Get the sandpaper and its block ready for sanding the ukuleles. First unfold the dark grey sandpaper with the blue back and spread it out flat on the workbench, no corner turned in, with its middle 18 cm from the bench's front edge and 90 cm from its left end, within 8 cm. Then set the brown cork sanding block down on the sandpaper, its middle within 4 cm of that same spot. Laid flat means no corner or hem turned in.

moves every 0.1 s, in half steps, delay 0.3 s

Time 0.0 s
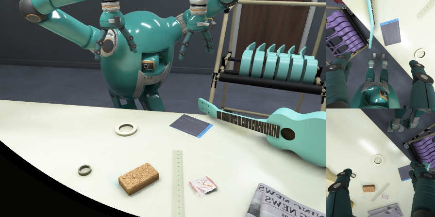C530 R459570478500600501581500558126t500425646i512574647m488574647e387532489 L534576490500600501419500441126t500575645i512426647m488426647e575530551

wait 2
Re499486516
Re498474526
Re500470532
Re501470534
Re503468536
R502500502e505464541
Re509462545
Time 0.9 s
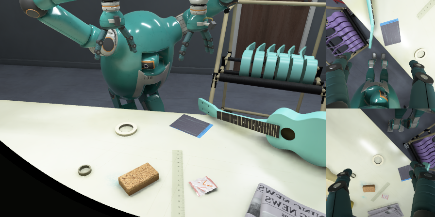C530 R459570478500600501581500558126t500425646i512574647m488574647e387527493 L534575490500600500419500441126t500575645i512426647m488426647e575529551

R494508502500496500500e502482530 L502504502500494500500
R484524501500490500500e482518497 L508508505500482500500
R474542502500482500500e467538481 L512514505500470500500
R466554503498478502500e460550479 L513518507498462500500
R461560507498476502500e454568470 L517520509498458502500
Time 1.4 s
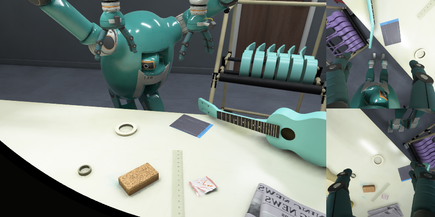C530 R458571479499600500581500559126t500425646i512574647m488574647e388519503 L534576490500600501420500440126t500575645i512426647m488426647e575530551

R463570507498470502500 L521522512498450502500
R472592504498456502500 L525528512500438500500
R486604503498446502500 L529534516500430500500
R518584497496448502500 L527530516498436502500
R549560490496454502500 L521526512498444502500
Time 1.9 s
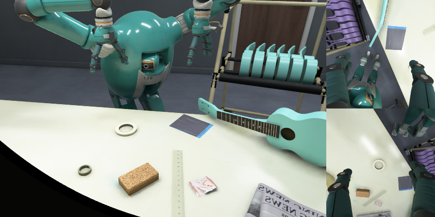C530 R449585480499600499567501575126t500425646i512574647m488574647e377534498 L538581492499600499446499416126t500575645i512426647m488426647e580530555

R566546483498460502500e557626360 L519526508500448500500e509494517
R574534482498466500500e579634368 L515526507500448500500
R581520484496468500500e594596397 L513526507498450500500
R587516487496468502500e604562422 L513528509498448500500
R604520484496464502500e622556431 L513538507500436500500
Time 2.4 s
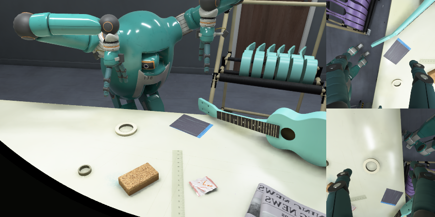C530 R455606478499600497528503596126t500425646i512574647m488574647e381551480 L545589496500600498500498400126t500575645i512426647m488426647e584530561

R618524479498458500500e627548444 L510544505500426500500
R626526478498456500500e624526459 L506550502500422498500
R626524478496456500500e614506475 L506548504498422498500
R626524478496454498500e615510487 L506548504498422498500
R624530478496454498500e609524494 L506552502498422500500
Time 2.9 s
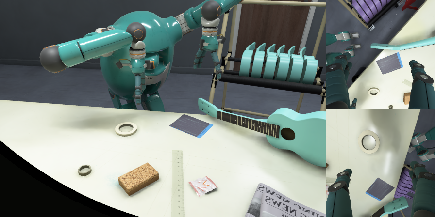C530 R481612473500600495495505600126t500425646i512574647m488574647e411570458 L548598498502600498553497415126t500575645i512426647m488426647e585529563

R622540477498454498500e606530502 L506552500500420500500
R616548479498456498500 L506550502500420498500
R594560481498460498500 L506550502498420498500
R567570485498466498500 L506550504498424498500
R537568491498480496500 L506548504500426500500
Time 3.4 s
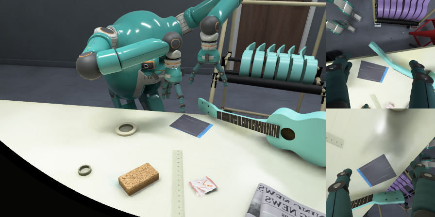C530 R514620467503600493455507589126t500425646i512574647m488574647e442575455 L550611499505600500596496472126t500575645i512426647m488426647e584529560

R514556495498492496500 L504542502500432500500
R502538498 L502532500498448500500
R500526500 L502520500498466498500
R500520500 L502510502500484500500
R500518500 L500502500500496500500
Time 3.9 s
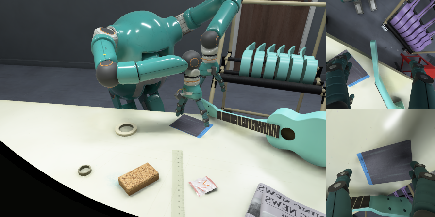C530 R530637464506600493434509575126t500425646i512574647m488574647e454583458 L551624500505600503591494540126t500575645i512426647m488426647e581531556

hold
hold
R498504500500500500500
hold
R500504500500498500500
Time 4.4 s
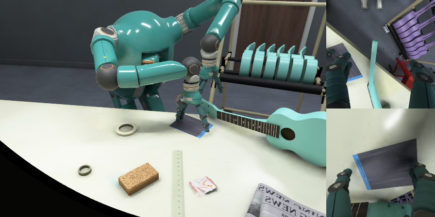C530 R530641464506600493434510575126t500425646i512574647m488574646e454586458 L551627500506600503584493554126t500575645i512426647m488426647e580532555

R500506498500492500500
R502506496500484500500
R505506492498474500500
R505504492498462500500
R503504492498454500500m500498501
R503504492500448500500i500498501m500497501
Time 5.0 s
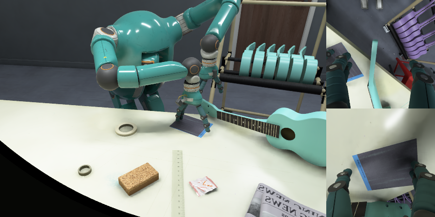C530 R531641464506600494430509571126t500425646i512575646m488575646e454586458 L551627500506600503584493554126t500575645i512426647m488426647e580532555

R501504492500444500500
R496504494498442498500 L500502496
R492502493498444498500i500498501m500497502 L497506484
R488504495500444498500i500498501 L495510467
R484504495500444500500 L492518449
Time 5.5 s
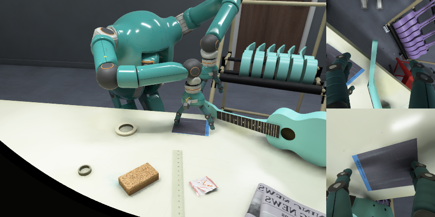C530 R532642463508600497407508536126t500425646i512575646m488575646e454585458 L551627500506600503584493554126t500575645i512426647m488426647e580532555

R480504494500446500500m500497501 L491528441
R480504494500452498500 L492536451
R482504497500460498500 L494538469
R484504499500472498500 L499534484
R488504497500482498500m500499500 L500526494
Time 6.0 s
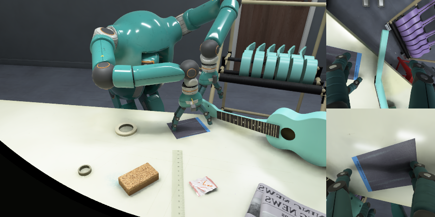C530 R529642462508600501401508487126t500425646i512573647m488574647e450584457 L550631490506600504584493554126t500575645i512426647m488426647e576537547

R494504498500490498500i500500499
Rm500500499 L500504500
Ri500501499
L500500500
Rm500501501 L500502502
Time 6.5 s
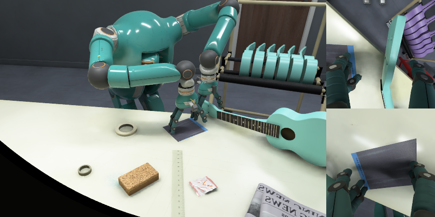C530 R526641461508600503407509464126t500425646i512573647m488573647e447584456 L549638486506600504584493554126t500575645i512426647m488426647e574543543

L497508510
Ri500501500 L497516516500502500500
L499520512
L502522504
L500522500
Rm500498500 L500526502
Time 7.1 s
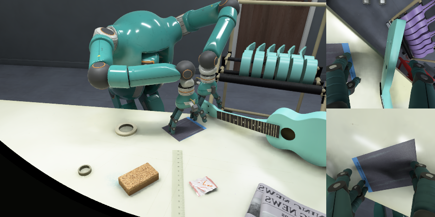C530 R526642461509600503407509464126t500425646i512574646m488575647e447584456 L549640488506600503584493553126t500575645i512426647m488426647e575543543

hold
hold
Rm500497501 Li500502501
Ri500499501 Lm500502501
Rm500496502
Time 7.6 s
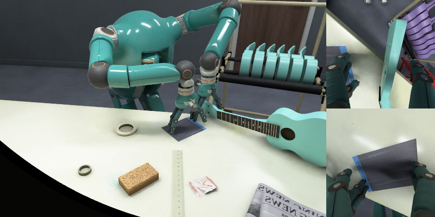C530 R526642461509600503407509464126t500425646i512575646m488576646e447584456 L549642488503600501585497553126t500575645i512425646m488425646e577544544

hold
R506502502502500496500 Li500502501
R512502505504500494500i500499500 L500516500
R515502507505500492500m500495502 Lm500503501
R515502507505500492500i500497501 Li500503502
R510502507i500496501m500494502 L500514502m500503502
R504504502
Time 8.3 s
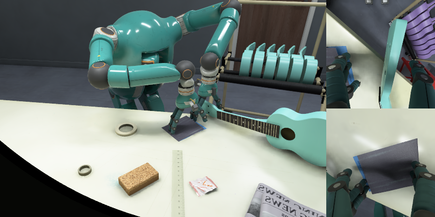C530 R527641462510599504407510464126t500425645i512576646m488576646e447584456 L549642488502600500585498553126t500575645i512425646m488425646e577544544

Rm500494502
Rm500494502
Ri500497502 Li500503501
hold
hold
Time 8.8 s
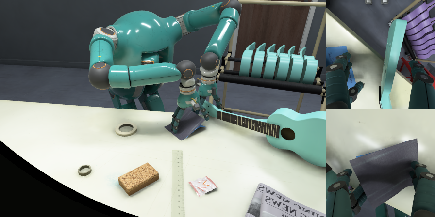C530 R528641463512599505408513464126t500425645i512574646m488575646e448585456 L549642488503600501585497553126t500575645i512425647m488425647e577544544

Lm500503501
Rt500503500m500495502
Rt500500499 Lm500504501
Rt500516505
Rt500523507 Li500504501
Rt500523506
Rt500523504
Rt500520502
Rt500516501
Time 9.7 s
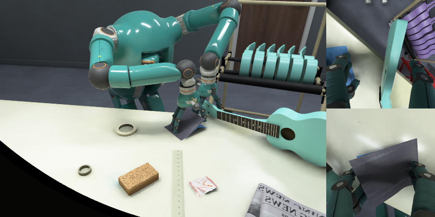C530 R528641463512599505408513464115t500442651i512574647m488573647e448584456 L549642488503600501585497553126t500575645i512426646m488426646e577544544

Rt500511500 Li500504502
Rt500507499
Rt500506499
Rt500505498 Li500504502
Rt500505498
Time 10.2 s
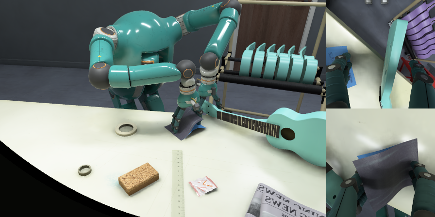C530 R528641463512599505408513464090t500466653i512574647m488573647e448584456 L549642488503600501585497553126t500575645i512426646m488426646e577544544

Rt500505498 Lm500504502
R496506496t500506498 Li500504502
R489506493t500506498
R483506489t500506498
R481506486t500506497
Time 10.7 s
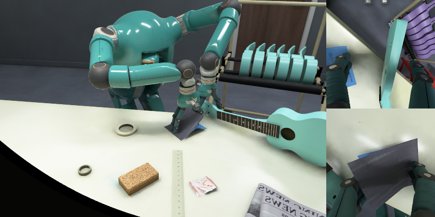C530 R528641463512599505408513464083t500474651i512574647m488573647e448584456 L549642488503600501585497553126t500575645i512426646m488426646e577544544

R485498489t500505497
R490488493t500505497
R492476493
R490472493
R492482493 L500516502i500504502
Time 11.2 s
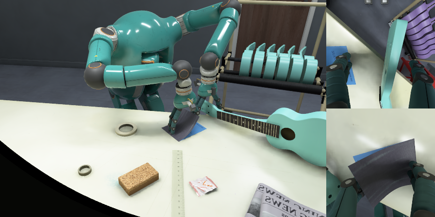C530 R525640461512599505408513464071t500482647i512571648m488570648e444584456 L549642488503600501585497553126t500575645i512426647m488426647e577544544

hold
hold
Li500504501
hold
hold
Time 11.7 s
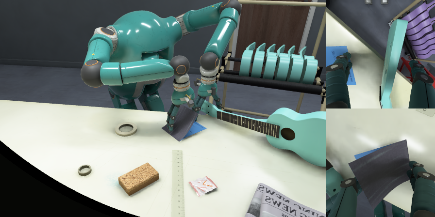C530 R523636460513599505408514464069t500484646i512571648m488569648e442582455 L549642488503600501585497553126t500575645i512426647m488426647e577544544

Li500503501
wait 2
R492496493500500502500
R483486487498498504500
R468476477498496506500
R452468468497494510500
R443470461495494512500 Li500502501
R439478459495494512500
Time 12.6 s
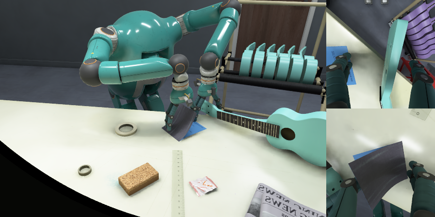C530 R521633458511599504408512463069t500484646i512571648m488569648e441581455 L549642488503600501585497553126t500575645i512427647m488426647e577544544

R435492457495492514500
R435508455493490515500 Lm500504501
R439526457493488515500
R445540462493486515500
R454550466493488513500
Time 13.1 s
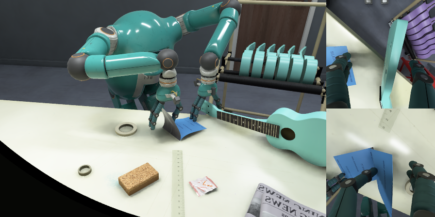C530 R504628448501600500410501456069t500484646i512571648m488569648e432575455 L549642488503600501585497553126t500575645i512426647m488426647e577544544

R466554473495492510500
R477548482498496504500
R487540489
R491526491
R489512487
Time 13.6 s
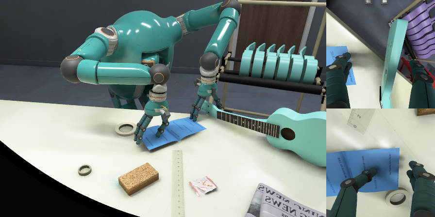C530 R491639439490599494415488448069t500484646i512571648m488569648e425577455 L549642488503600501585497553126t500575645i512426647m488426646e577544544

R483510483500500502500
R481510481t500500499 Lm500504502
R479510480t500501499
R477510480t500504498
R477504480t500507498 Li500503502
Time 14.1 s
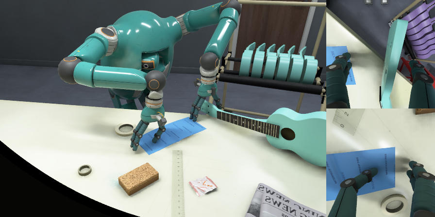C530 R488642436490599494416488447068t500485645i512571648m488569648e423579456 L549642488503600501585497553126t500575645i512426646m488426646e577544544

R477496480t500511497
R485486485t500505500 Li500506503m500508503
R491476489t500497502 L504516504i500507503
R495480492t500494503 Lm500509504
Rt500495502 Li500508503
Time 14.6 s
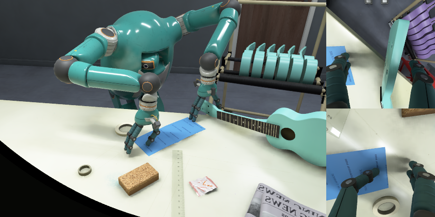C530 R483642432490599494416488448063t500490643i512571648m488569648e419578456 L548642488503600501585497553126t500575645i512423646m488423645e577544544

Rt500497501 Lm500509504
Li500508503m500510504
Li500509503
Lm500510503
Li500509503m500510503
Li500509503m500510503
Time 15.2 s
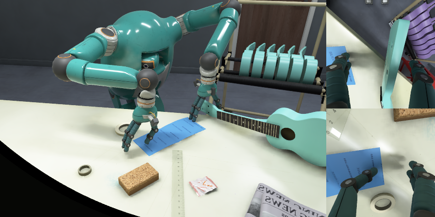C530 R482639431490599493416488448068t500485646i512571648m488569648e418576457 L548642488502600501585498553126t500575645i512424646m488424646e577544544

Li500510503m500510503
Lm500511504
Li500510504
hold
Li500510504
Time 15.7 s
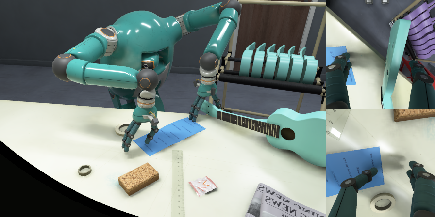C530 R482639431490599493416488448068t500485646i512571648m488569648e418576457 L548642488502600500585498553126t500575645i512425646m488425646e577544544

R502502498
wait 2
Li500511504m500511504
Rt500490501i500490501m500490501
R500492496500508498500t500465501i500483499m500485498 L504516504
R501482490500518498500t500462501i500490498m500492498 L500514502i500511504
R502470480502534498500t500466499 L498494500
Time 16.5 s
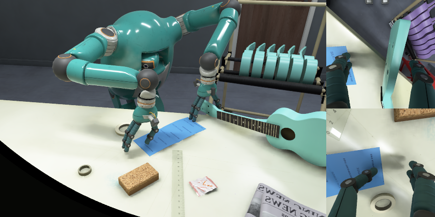C530 R482639431490599493416488448068t500484646i512571648m488569648e418576457 L548642488502600500585498553126t500575645i512425646m488426646e577544544

R500460470502548496500 L500466502
R501458458500556494500t500491498 L502442504m500505502
R500464452500562494500m500501500 L503430512i500495498m500495498
R500478444500564496500 L506432521502500496500i500492497m500491497
R501490434500564496500 L510434527504500496500i500492497
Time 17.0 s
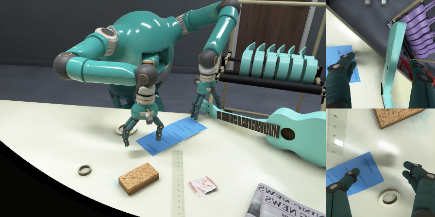C530 R483631425491600497404490474100t500441646i512559647m488558647e420574456 L548637488504600503585495553123t500575645i512435650m488435650e576542544

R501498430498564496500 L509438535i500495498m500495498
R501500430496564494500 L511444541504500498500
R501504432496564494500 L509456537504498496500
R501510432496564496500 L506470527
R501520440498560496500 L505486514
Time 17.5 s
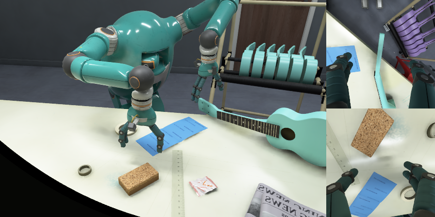C530 R483627409495600502406494532103t500439645i512559647m488559647e428573455 L550619495507600505584492553126t500575646i512427647m488427647e577531552

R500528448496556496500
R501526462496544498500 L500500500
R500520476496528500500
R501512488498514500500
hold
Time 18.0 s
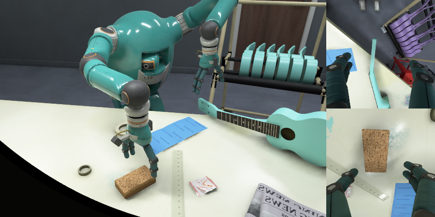C530 R483632393500600501437499577103t500439645i512559647m488559647e442575455 L552614500508599506584490553126t500575645i512427647m488426647e579527557

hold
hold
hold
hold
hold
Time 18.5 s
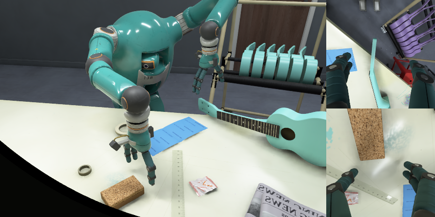C530 R483634391500600500444500583103t500439645i512559647m488559647e447576456 L551614500508599506584489553126t500575645i512427647m488426647e579527557

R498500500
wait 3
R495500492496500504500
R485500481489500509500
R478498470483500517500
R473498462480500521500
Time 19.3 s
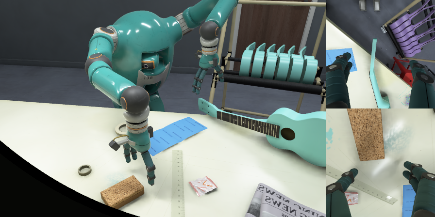C530 R483634391500600500444500583103t500439645i512559647m488559647e446576456 L551614500508599506584489553126t500575645i512427647m488426647e579527557

R471500460480500521500
R473500462480500521500
R478500468483500517500
R484500477487500513500
R491500487
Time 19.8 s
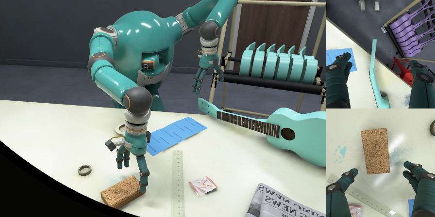C530 R476634382486598486444503583103t500439645i512559647m488559647e449575456 L551614500508599506584489553126t500575645i512427647m488426647e579527557

hold
R500500500498500500500
R500500500
hold
Rt500506500i500495500m500496500
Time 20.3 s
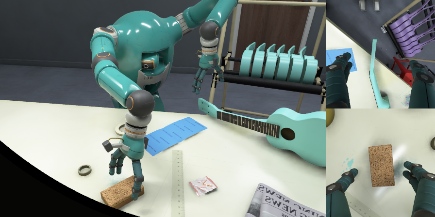C530 R472634377477595477443506582103t500439645i512559647m488559647e452575456 L551614500508599506584489553126t500575645i512427647m488426647e579527557

R500506500t500514500i500488500m500489500
R500510498500498500500i500488500m500489500
R500512498500496500500t500508500i500488500m500489500
R500512498500496500500t500503500i500488500m500488500
R500512498500496500500t500503500i500488500m500488500
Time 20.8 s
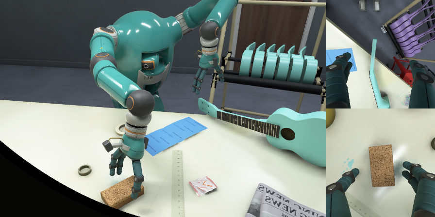C530 R472634377477594476443506582093t500445645i512555646m488555647e451575456 L551614500508599506584489553126t500575645i512427647m488426647e579527557

R502510498t500505500i500495500m500489500
R502510500t500508500i500495500m500495500
R500512500t500509500i500497500m500496500
R500512500t500503500i500496500m500497500
R500512500t500511498i500489498m500489498
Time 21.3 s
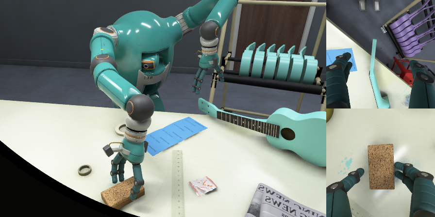C530 R472637377477594476441506580066t500455645i512538646m488538647e451577456 L551614500508599506584489553126t500575645i512427647m488426647e579527557

R500516500t500520496i500482497m500482496
R500518500t500523495i500481496m500481496
R500500500t500520496i500484497m500483497
Rm500484497
R500502498
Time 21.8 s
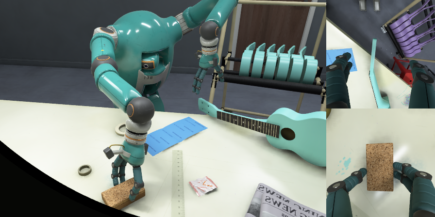C530 R472639377477594475441507580057t500461645i512535646m488534646e451578456 L551614500508599506584490553126t500575645i512427647m488426647e579527557

hold
hold
hold
R500484500t500517497i500486498m500486497
R500460502t500516498i500488498m500487498
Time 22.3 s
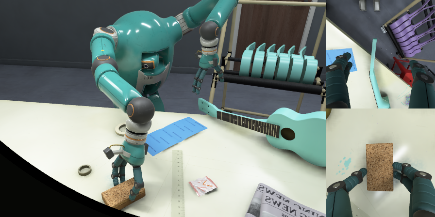C530 R473639376477594475441507580056t500461645i512534646m488534646e451578457 L551614500508599506584489553126t500575645i512427647m488426647e579527557

R503428508t500514498i500489498m500488498
R508412521
R523430544t500514498i500490498m500489498
R535460567
R544480582t500513498
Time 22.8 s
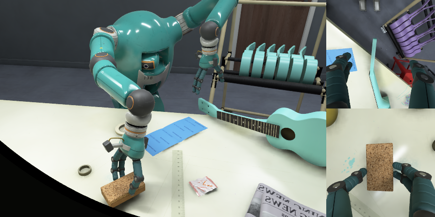C530 R473631377477594476440506580057t500460645i512534646m488534646e449574456 L551614500508599506584489553126t500575645i512427647m488426647e579527557

R553490598500500500500
R559496613
R563498617
R563498615502498500500
R565498615e522492502
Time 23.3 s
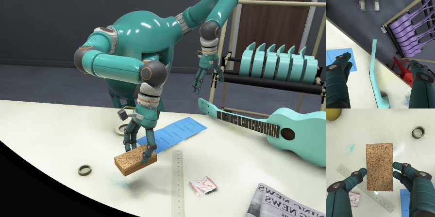C530 R483620395478594475440507580057t500460645i512534646m488534646e438568455 L551614500508599506584489553126t500575645i512427647m488426647e579527557

R565498615e534470505
R565498617e546458508
R563504615500500500500e551464510
R560522609e560494509
R551540588e557500510
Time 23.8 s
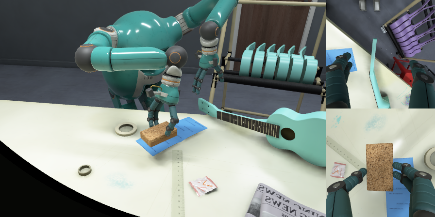C530 R500619426478594475439507579057t500460645i512534646m488534646e441566455 L551614500508599506584489553126t500575645i512427647m488426647e579527557

R528566550e536514505
R511568513e514518501
R498566500
R500540498
R500530500
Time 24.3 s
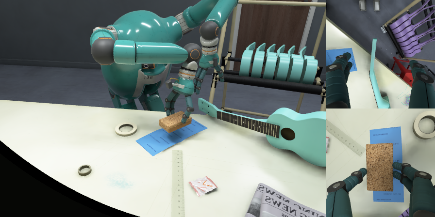C530 R514626451478594475439507579057t500460645i512534646m488534646e454562458 L551614499508599506584490553126t500575645i512427647m488426647e579526557

R502518500
hold
hold
Rt500512499i500491499m500490499
R500502498t500506500i500496500m500496500
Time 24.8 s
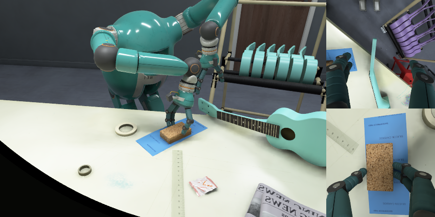C530 R514638451478594476439506579057t500460645i512534646m488534646e455568457 L551614500508599506584489553126t500575645i512427647m488426647e579527557

R500504498t500499500i500501500m500501500
R500502500t500498500i500502500m500502500
R498488500t500497500i500503500m500503500
R498470500t500497500i500504500m500504500
R496444500t500491500i500511500m500511500
R492424503t500488500i500515500m500516500
R480412502t500491500i500513500m500513500
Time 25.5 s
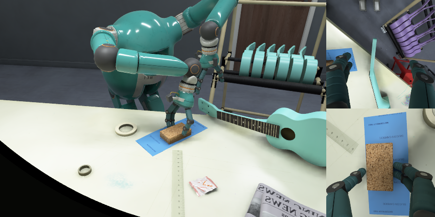C530 R514638451478594476439506579061t500458645i512536646m488536647e455567457 L551614500508599506584489553126t500575645i512427647m488426647e579527557

R468412502
R458418501e458438505 Le500500500
R452430500e453438508
R460448501
R472468502
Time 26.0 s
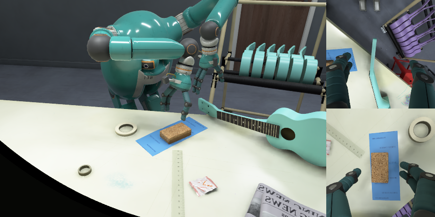C530 R510618451478594475439507579088t500446645i512551647m488552647e449558458 L551614500508599506584489553126t500575645i512427647m488426647e579527557

R488484501
hold
R500500500
hold
hold
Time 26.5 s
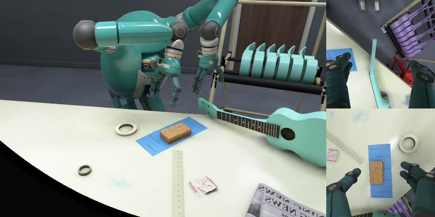C530 R501606451478594476439507579089t500446645i512552646m488552647e440549459 L551614500508599506584489553126t500575645i512427647m488426647e579527557

hold
hold
hold
hold
hold
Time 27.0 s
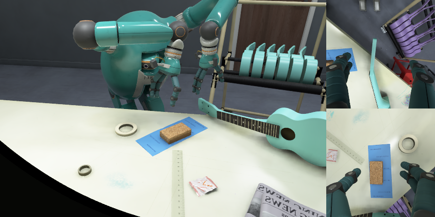C530 R501606451478594476439506579089t500446645i512552646m488552647e441549459 L551614500508599506584489553126t500575645i512427647m488426647e579527557

hold
hold
hold
hold
hold
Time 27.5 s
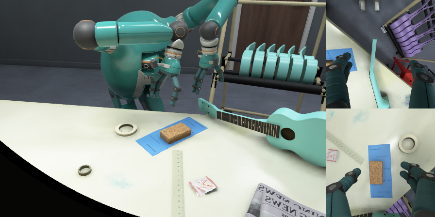C530 R501606451478594476439506579089t500446645i512552646m488552647e441549459 L551614500508599506584489553126t500575645i512427647m488426647e579527557

done
